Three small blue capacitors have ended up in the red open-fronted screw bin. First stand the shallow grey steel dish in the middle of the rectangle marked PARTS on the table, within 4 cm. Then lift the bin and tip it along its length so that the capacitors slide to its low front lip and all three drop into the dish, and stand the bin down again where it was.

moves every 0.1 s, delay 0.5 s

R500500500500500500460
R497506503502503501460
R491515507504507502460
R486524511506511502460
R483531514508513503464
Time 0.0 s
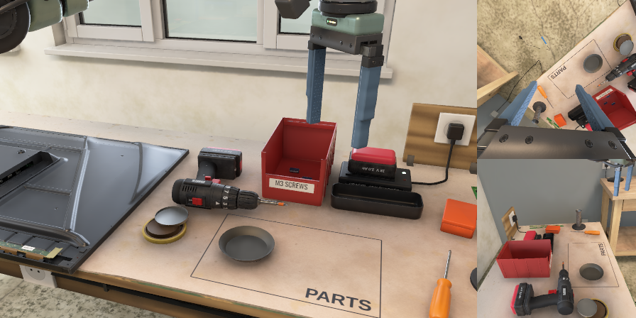C526 R530553375500600500453500588080e479500430

R482534515509515503500
R481534516509515503500e497508506
R481534516509515502500e497506505
R481533515510515501500e498507504
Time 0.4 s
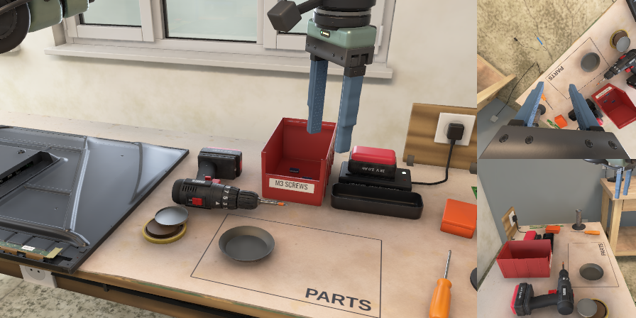C526 R526560378498600506462494592037e478502431

R481534514510515501500e499508503
R482534514510514500500e501509500
R482534515510514500500e501509500
R482534514510515499500e502509499
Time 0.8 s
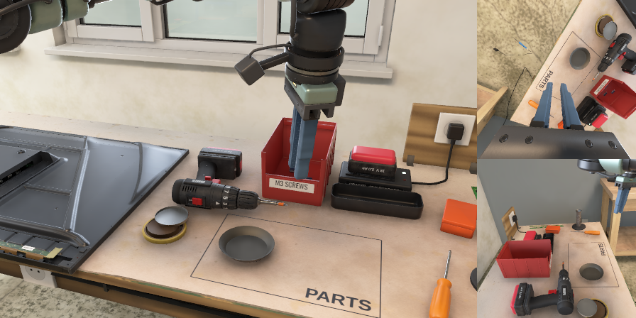C526 R518575385497598520485479597016e477506434

R482534513511515498500e504509497
R481534513511514498500
R481534513510514498500
R482533512510514497500
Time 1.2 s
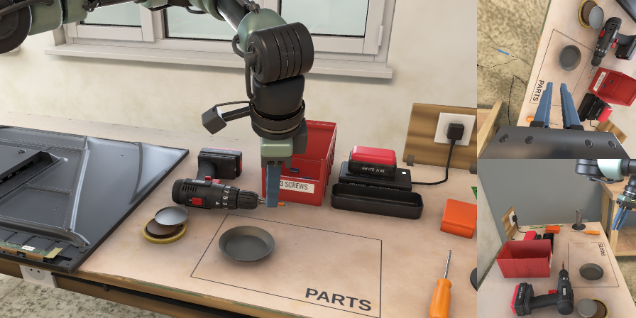C526 R509590391503593536507464593016e477510434

R482533511510514496500
R482533511510513495500e509522485
R485529510508511495500e508521483
R489521507506509497500e505517488
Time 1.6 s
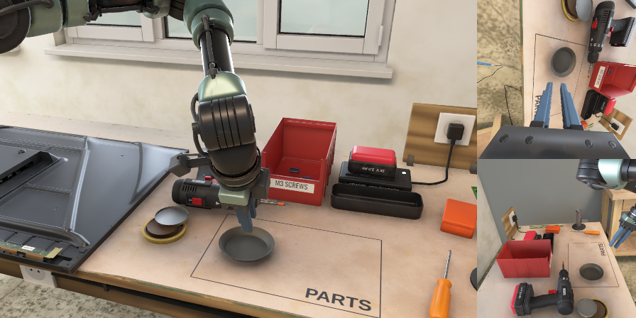C526 R501606397515586549526449582016e479516432

R493512504504505498500
hold
R500501500500500500500
R500500500
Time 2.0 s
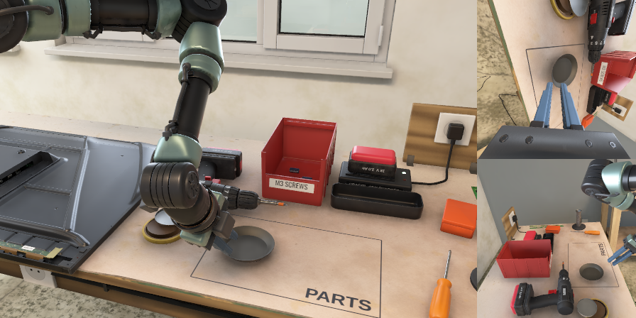C526 R493620402531577556537436567016e483526426

hold
R502504504
R506511509
R508515511
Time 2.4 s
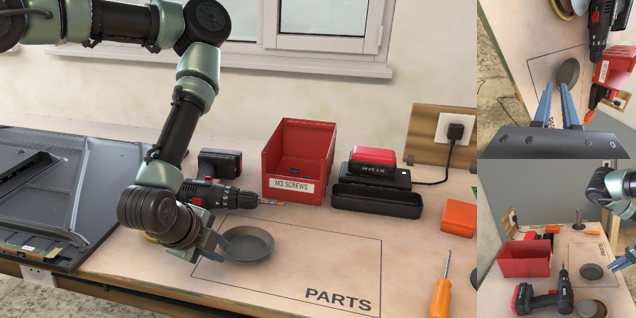C526 R491624403535574557539433563016e483529424

R508515511
R506512509e493508508
R504509507e491510510
R503505504e494506507
Re498501503
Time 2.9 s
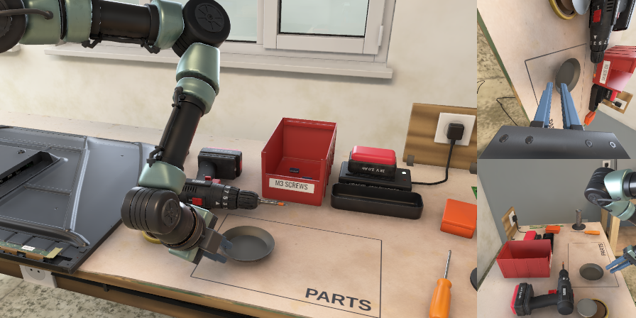C526 R493627406535574557539433563016e483530425

hold
R500500500
R500500500500500500484
hold
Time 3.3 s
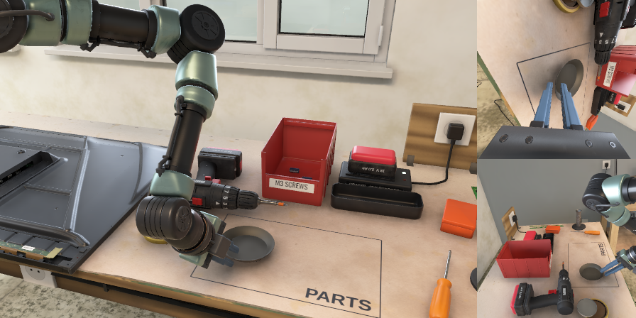C526 R495632409535574557539433563016e480533428

hold
hold
hold
R502493500500499500500
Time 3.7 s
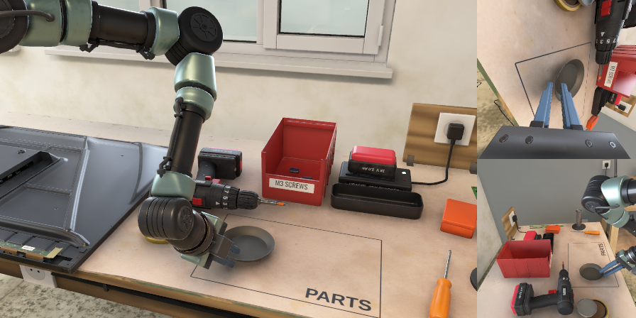C526 R496632409535574557539433564009e480533428

R505482499500496500500
R516477495500493500500
R532480489501490500500
R543490486501488500500
R545503485500489500500e513508475
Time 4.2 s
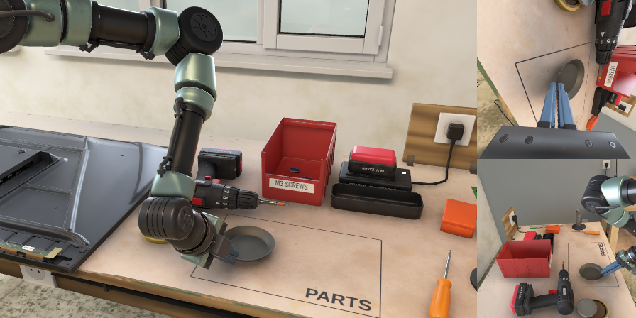C526 R496631409535575557539433564004e480533429

R537512487500491499500
R524517491500493499500
R513517496500495499500
R506514498500496499500
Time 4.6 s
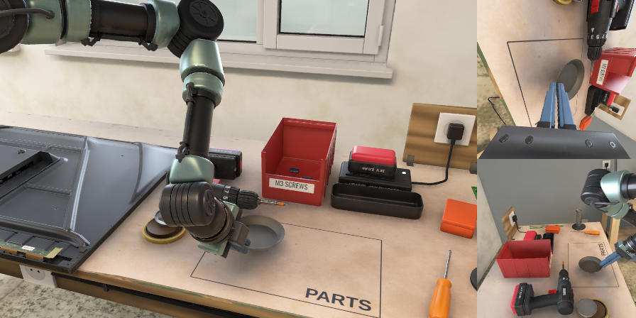C526 R506623406527574561530433568004e482530425

R502509499
R500503500
hold
hold
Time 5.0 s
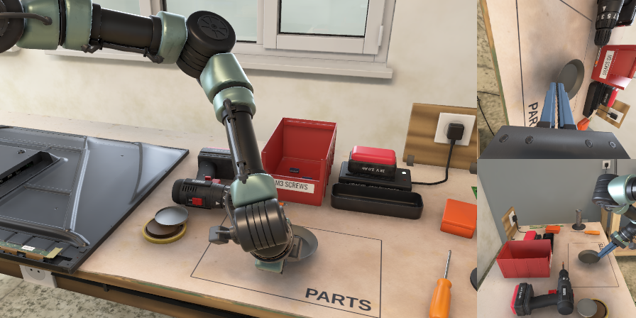C526 R520629402518574565521433571004e486537416

R500500500500500500512
hold
hold
hold
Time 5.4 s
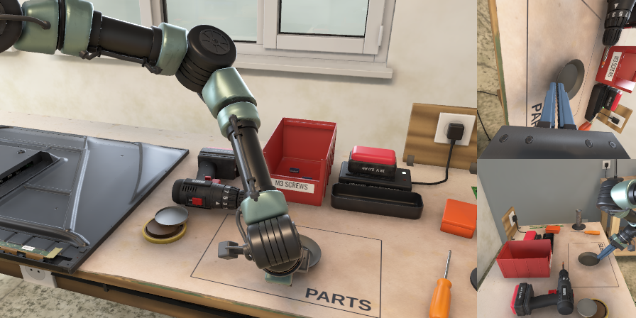C526 R521632401517574565518433572004e486539415

hold
R499495496
R497488490500499500500
R497485491498495500500
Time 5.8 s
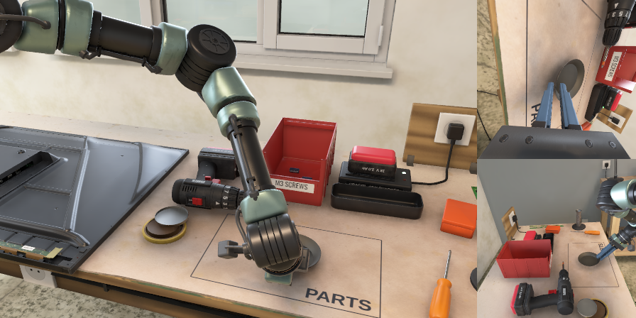C526 R521632401517574565518433572016e486538415

R496486498496489500524e500492505
R497486506494485500500e497490513
R498484513493484500500
R498483520493483499500
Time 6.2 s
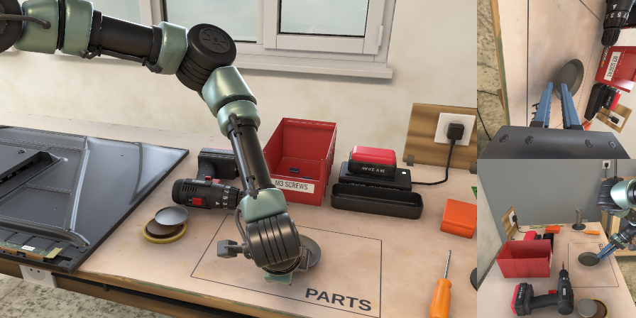C526 R520629399517574565518433572016e486538414

R498482525494483498500
R499480529494484498500
R500480533493484498500
R501480538493484497500e479486530
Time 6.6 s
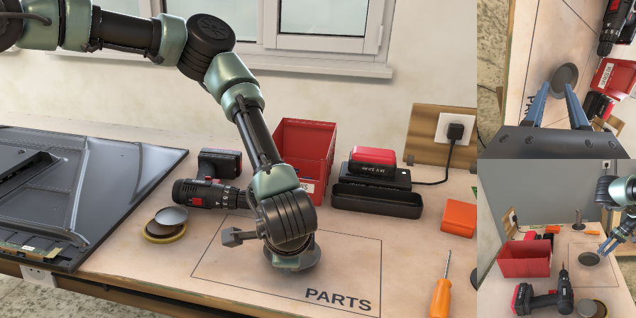C526 R519622401504580560502440580040e485534420

R501481541494484497500e478484528
R501481543494484496500e477486526
R501481544494484496500e474489525
R502482545494484495500e476491521
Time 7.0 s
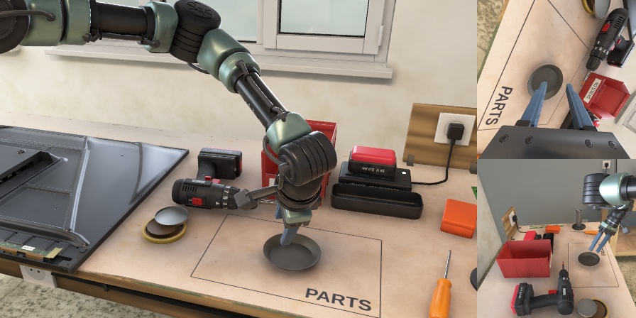C526 R519614414492586551479448583040e477529433

R503484546495484495500e476493518
R503485547495485494500e479494515
R502487547495485494500e482495512
R503490546495484493500e483498510
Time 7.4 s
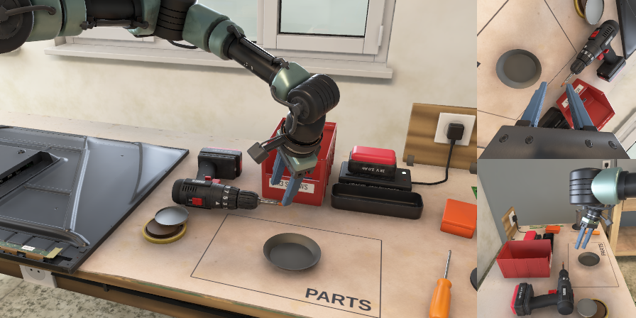C526 R519605433486591540456459580040e466523445

R503492545496484493500e488500507
R503493545497485493500e491501505
R503495544497485492500e492502504
R504499544497485491500e494505502
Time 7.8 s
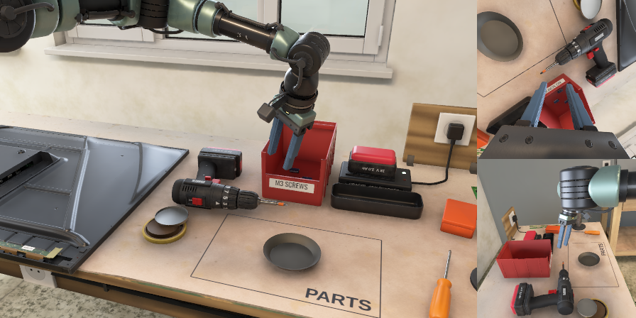C526 R520598454486595528434470569040e457520451

R504501543497485491500e497506500
R504503542498485491500e502505499
R504506541499486491500
R504505535500488492500
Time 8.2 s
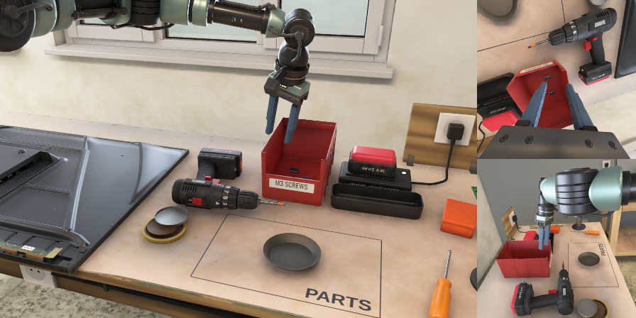C526 R521595474491598519417482552040e452521454

R502505526501491494500
R501504515501495496500
R501501506
hold
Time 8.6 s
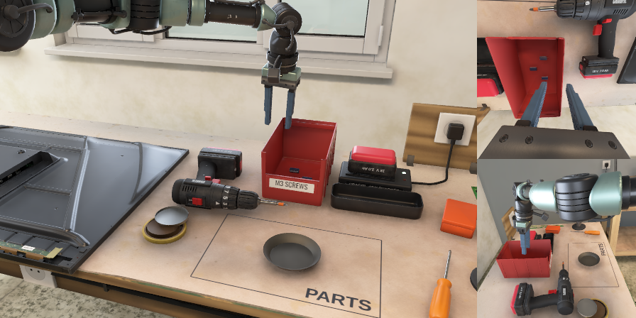C526 R522597493501599515405496532040e453524453

hold
R499502500
R498512501500503500500
R497523501500506500500
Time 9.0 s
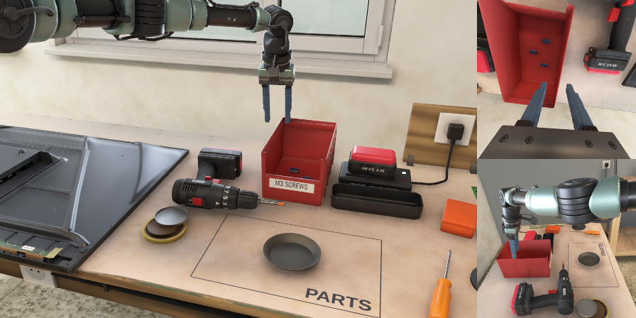C526 R522598501506599515403502524040e455525452

R498531500500505500500
R499534501
R500530500
R500523499
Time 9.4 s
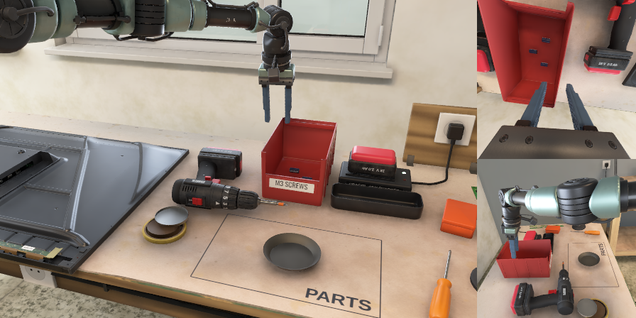C526 R522600501506599515403502525040e455527452

R500512500
hold
hold
hold
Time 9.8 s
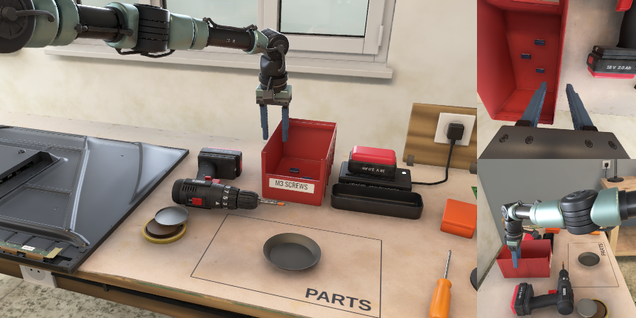C526 R522614501507599515405502530040e457534449

R499500500500500500460
hold
hold
hold
hold
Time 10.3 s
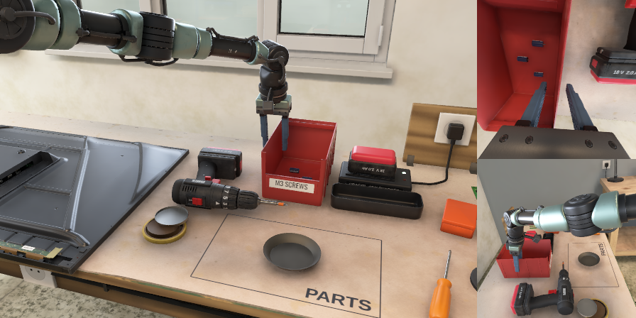C526 R522617501507599515405502530040e459536448

hold
R501493500
R501481500
R501465501e490480511
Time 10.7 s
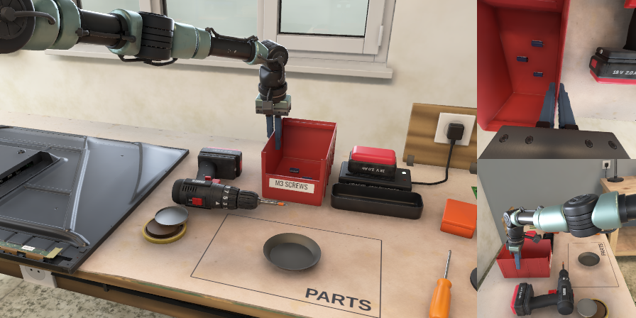C526 R521617501507599515405502530003e458536448

R500452500e488473514
R502449498502501498500e481474514
R508452495507505496500e476476514
R510458492511508495500e474477513
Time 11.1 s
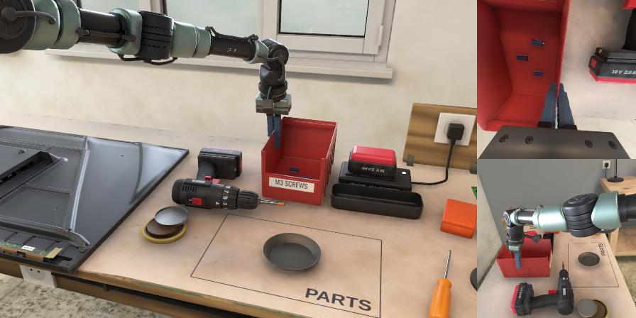C526 R522614501506599515405501530003e457534449

R510463487513509494500e474478512
R509468482514509493500
R508472478514509492500
R507475475514508491500
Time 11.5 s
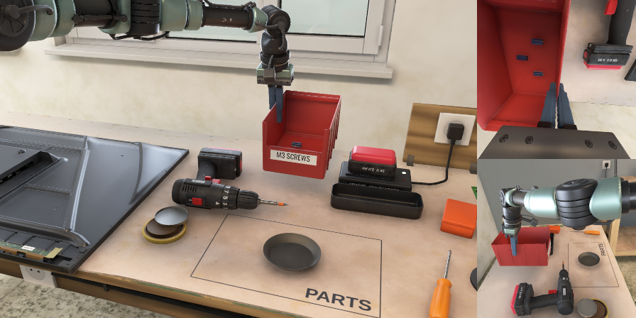C526 R523593500509597521406502533003e449523455

R504478473514508491500
R503482472514508491500
R501484471514507491500e487492502
R499487470514506490500e489497502
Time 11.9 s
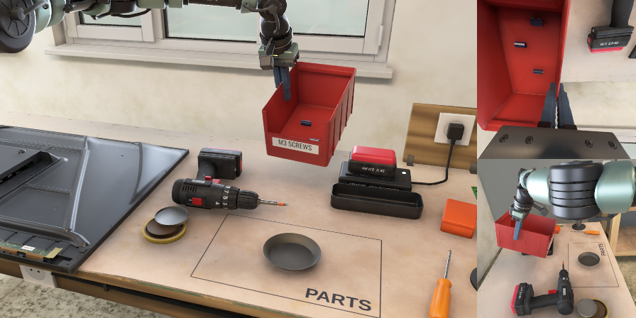C526 R527579493522589540411501546003e438514459

R498490468513506489500e491503502
R496493468513506489500e495507501
R495496467514506489500e499512501
R494499466514506489500e505515500
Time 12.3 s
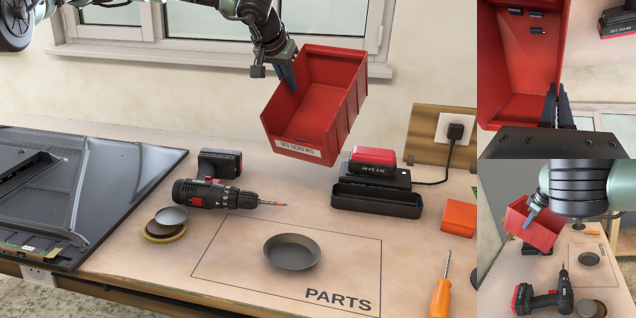C526 R528570481538573556417501556003e431510460

R493503465513505488500
R491508465513505487500
R490512465513505487500e519529494
R489517465513504487500e524534490
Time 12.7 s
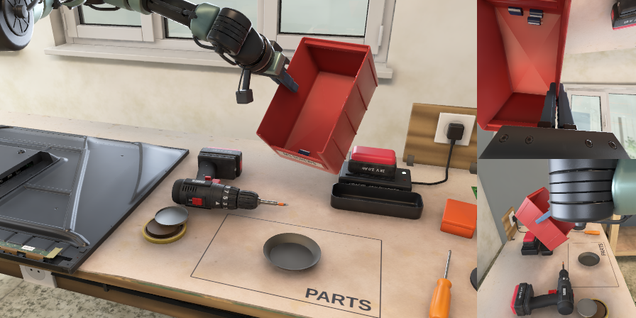C526 R527567467554552566423501563003e429513461

R488524464512503487500e517552485
R487529466511502488500e504566479
R487532470510501489500e493567475
R490529475508501491500e489554475
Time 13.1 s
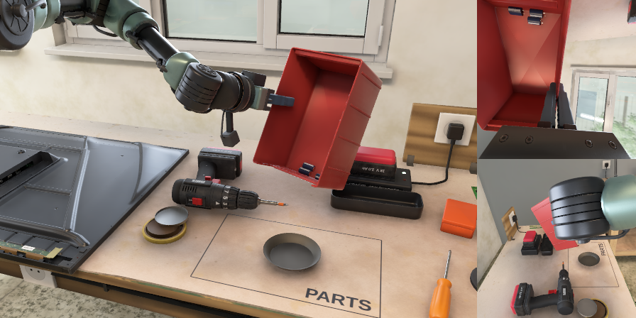C526 R523571451567526570428500569003e436524459

R493522482506500494500e489538479
R496513490503500496500e492522487
R498505497e496509495
hold
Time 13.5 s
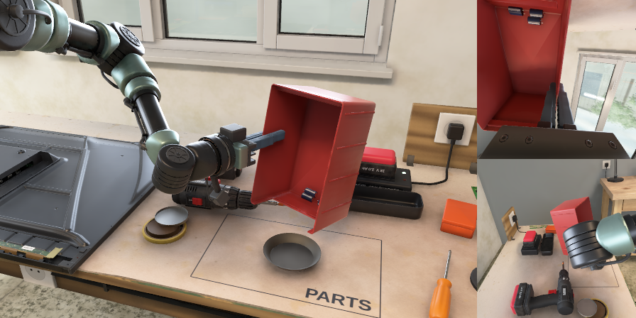C526 R517584436571501570430500571003e439550451

hold
hold
hold
hold
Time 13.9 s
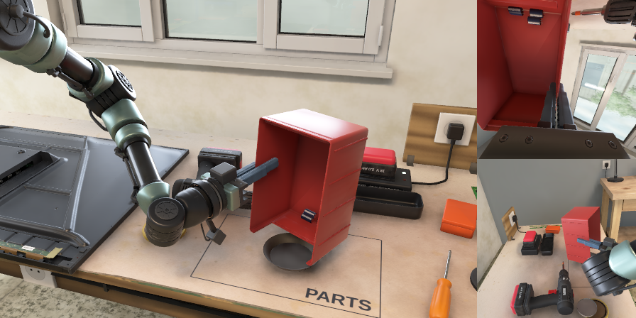C526 R515591431571493570430500571003e436562444

R501498501
hold
hold
hold
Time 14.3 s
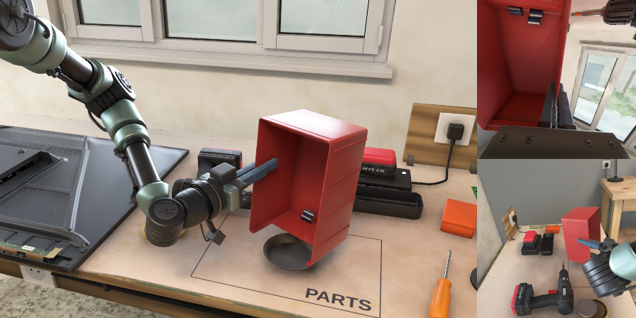C526 R515591431571493570430500571003e436561444

R496502497502500497500
R493504493505500494500e497513490
R493503492505500493500e494515489
R494502495504500495500e494512491
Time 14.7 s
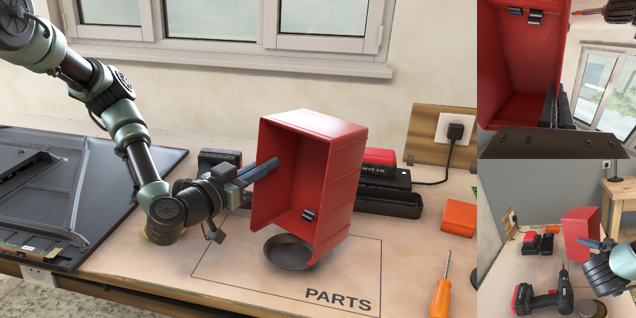C526 R515591431571493570430500572003e436561445

R495501495504500495500e494510492
R495501495504500495500e495510492
R495501495503500495500e495509492
R495501495503500495500e495509492
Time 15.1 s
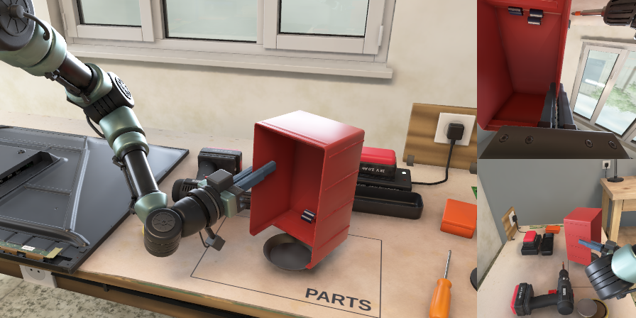C526 R513592429571485569430500572003e435565442

R495501495504500495500e495509492
R495501496504500495500e494508492
R495500496503500495500e494508492
R495500496503500495500e495508492
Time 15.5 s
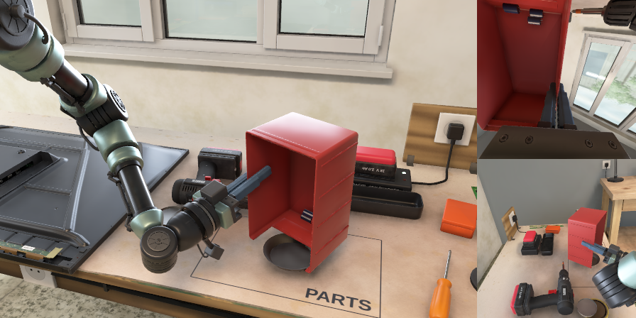C526 R511593427570476568430500572003e432569438

R496501496504500496500e495508492
R496501496503500496500e496507492
R497500497502500497500e498504495
hold
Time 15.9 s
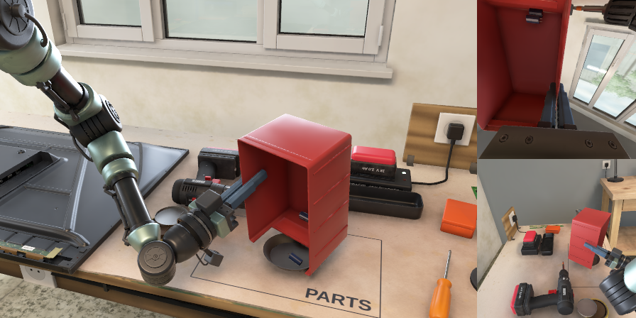C526 R509594424568467566430500572003e430573435

hold
hold
hold
hold
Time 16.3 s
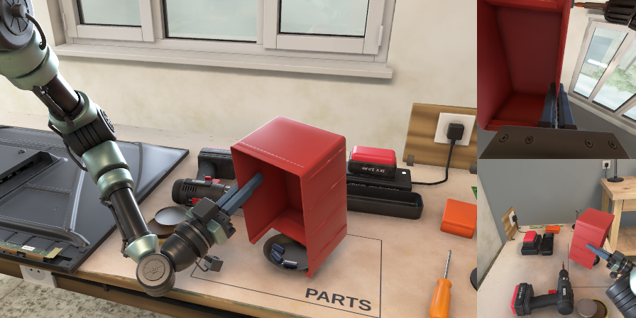C526 R507595423567462564430499572003e428576432

hold
hold
R504490505496498502500e492499503
R509481510492496506500e483498506
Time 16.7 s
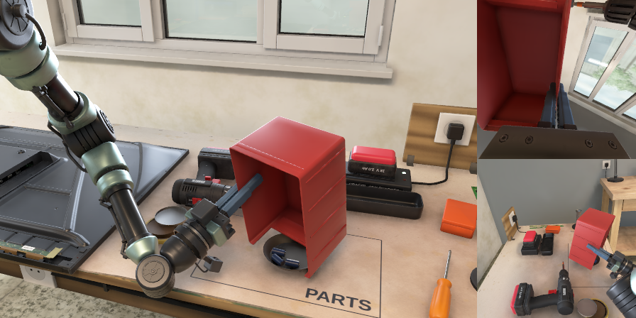C526 R507595423567462564430499572003e428576432

R511476514489495509500e477499504
R511474517488495509500e480499502
R511475519488495509500e488498502
R511477521488495509500
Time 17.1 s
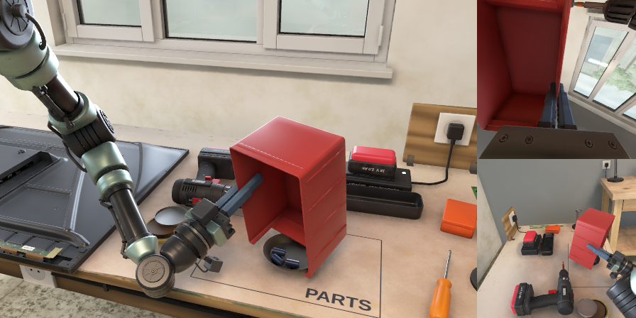C526 R508593424567465566429499571003e427576432

R511479522487495509500
R511481523486495508500
R510483525487495508500
R509485526487495508500
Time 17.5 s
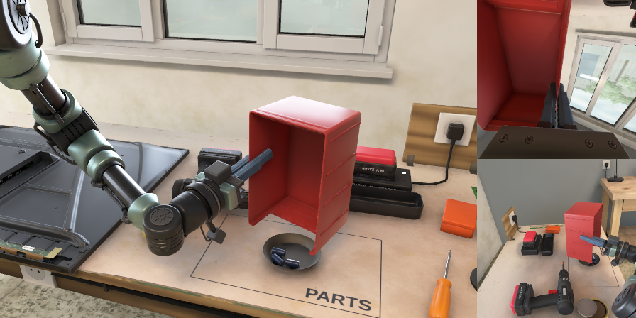C526 R513583431564490576424500565003e418575434

R508487528486496507500
R507489529486496507500
R506490530487495507500e523494505
R506493530487495507500
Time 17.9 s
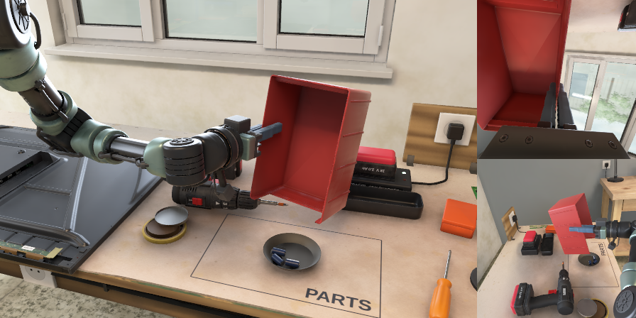C526 R518575442557517580419500558003e419576432

R505495532486495506500
R504496531485495506500
R503498531485495506500e518477518
R503501531486495506500e514475519
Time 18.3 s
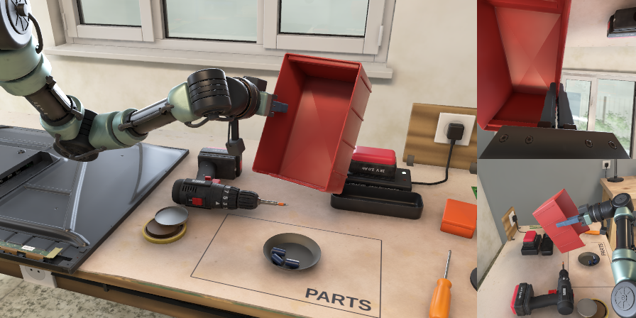C526 R521571454548543577415501553003e428576432

R502503531485495506500
R501506530485496506500
R500509529485496505500
R499511529485496505500
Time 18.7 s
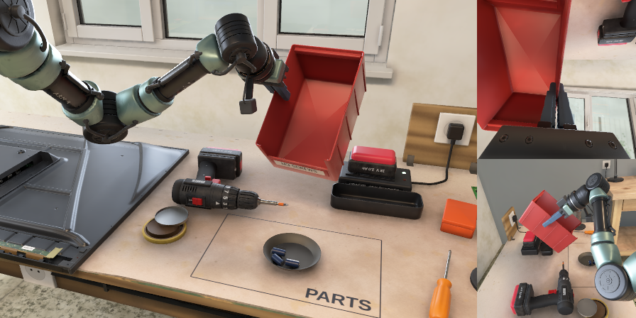C526 R523570468536565567411502546003e437568439

R499514529484496505500
R499518528484496505500
R498524526485496505500
R498530525486497505500
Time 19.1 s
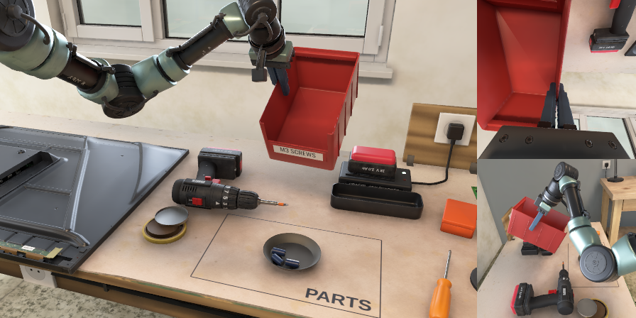C526 R523574482523583551408502539003e443558444

R498538521488497503500
R498545516491498502500
R498548509495499501500
R499547503
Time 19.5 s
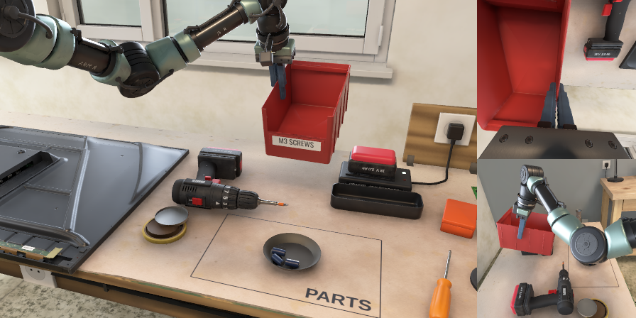C526 R523582494512595529406502533003e450549447

R500538500
R500527500
R500517500
R500511499
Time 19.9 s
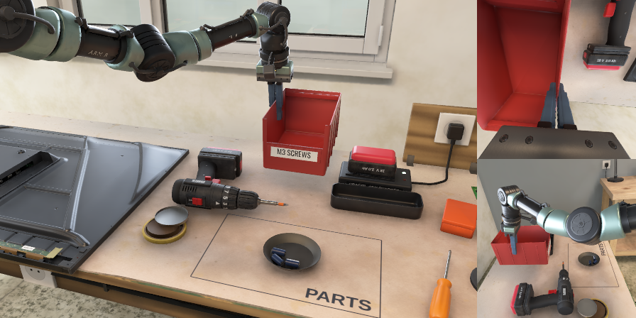C526 R522602501507599514404503529003e458543445

R500506500
hold
hold
R500499500500500500531
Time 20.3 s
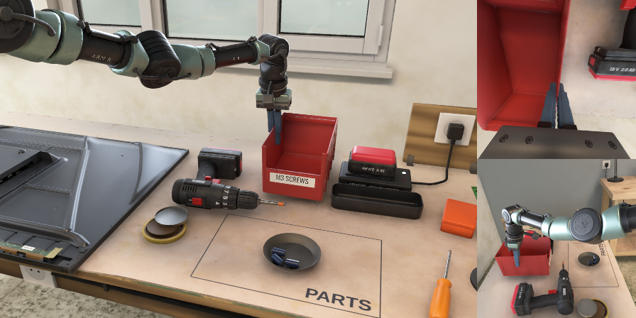C526 R522615501507599515404502529003e460545443

hold
R500500500
hold
hold
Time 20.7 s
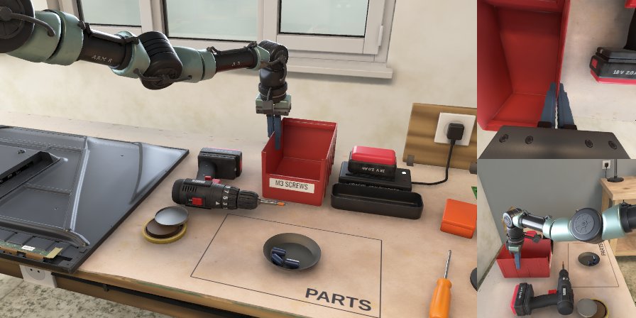C526 R522617501507599515404503529003e460546442

hold
R500499500
R500492500
R500482500
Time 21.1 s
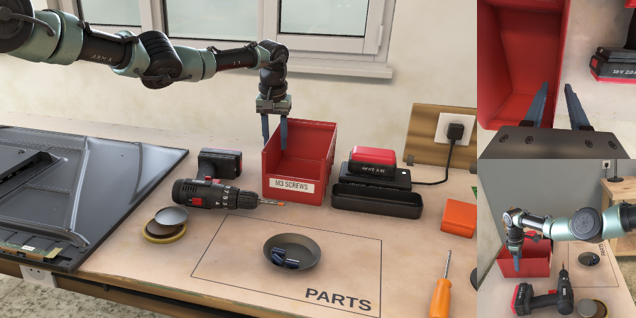C526 R522617501507599515404503529034e461545442

R499472500
R500464500
R500462500
R500464500
R500472500
R500481500
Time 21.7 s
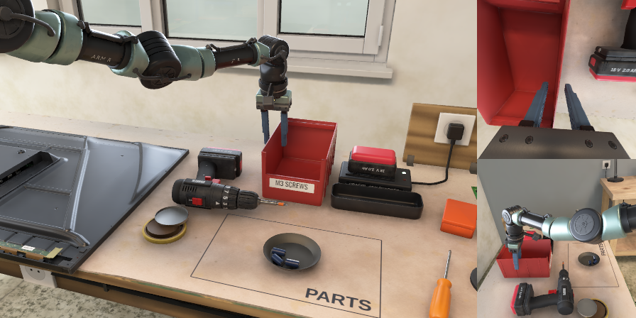C526 R522611501507599515404503529034e458545444

R500490500
hold
hold
hold
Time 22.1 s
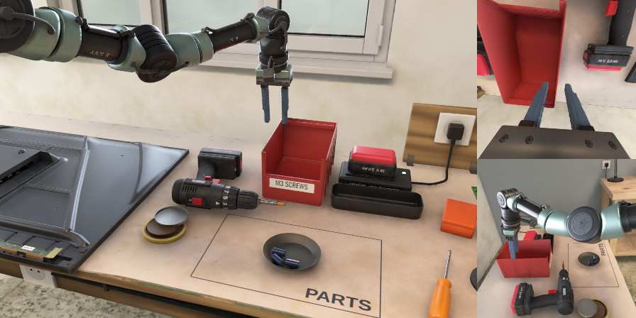C526 R522595501508599515404503529034e458542446

hold
hold
R500501499
hold
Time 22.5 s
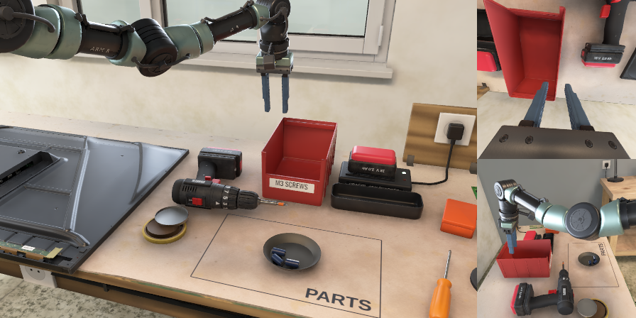C526 R522592501507599515404503529034e458541446

R500501500
hold
hold
hold
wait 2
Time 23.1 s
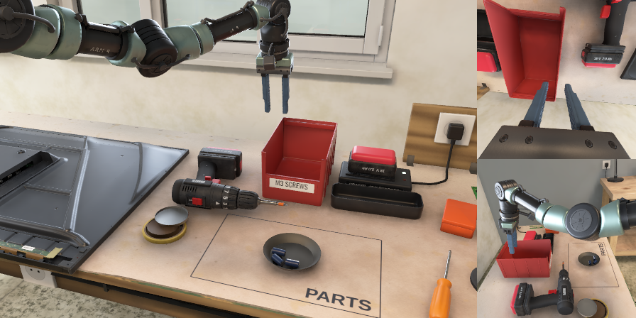C526 R522592501507599515404503529034e458541446

hold
hold
hold
hold
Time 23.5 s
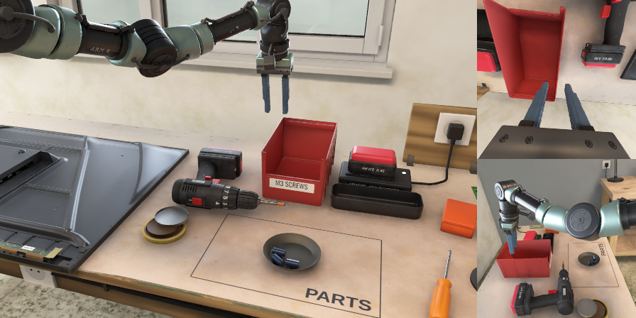C526 R522592501507599515404503529034e458541446

hold
hold
hold
hold
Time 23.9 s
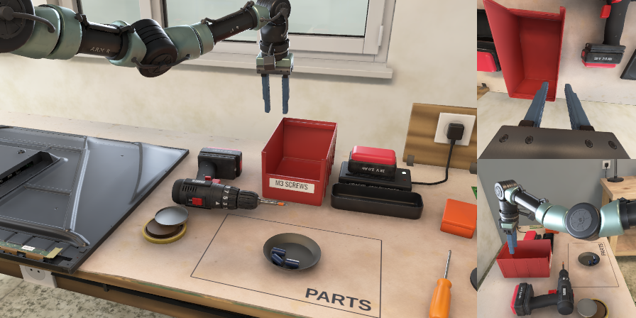C526 R522592501507599515404503529034e458541446

done
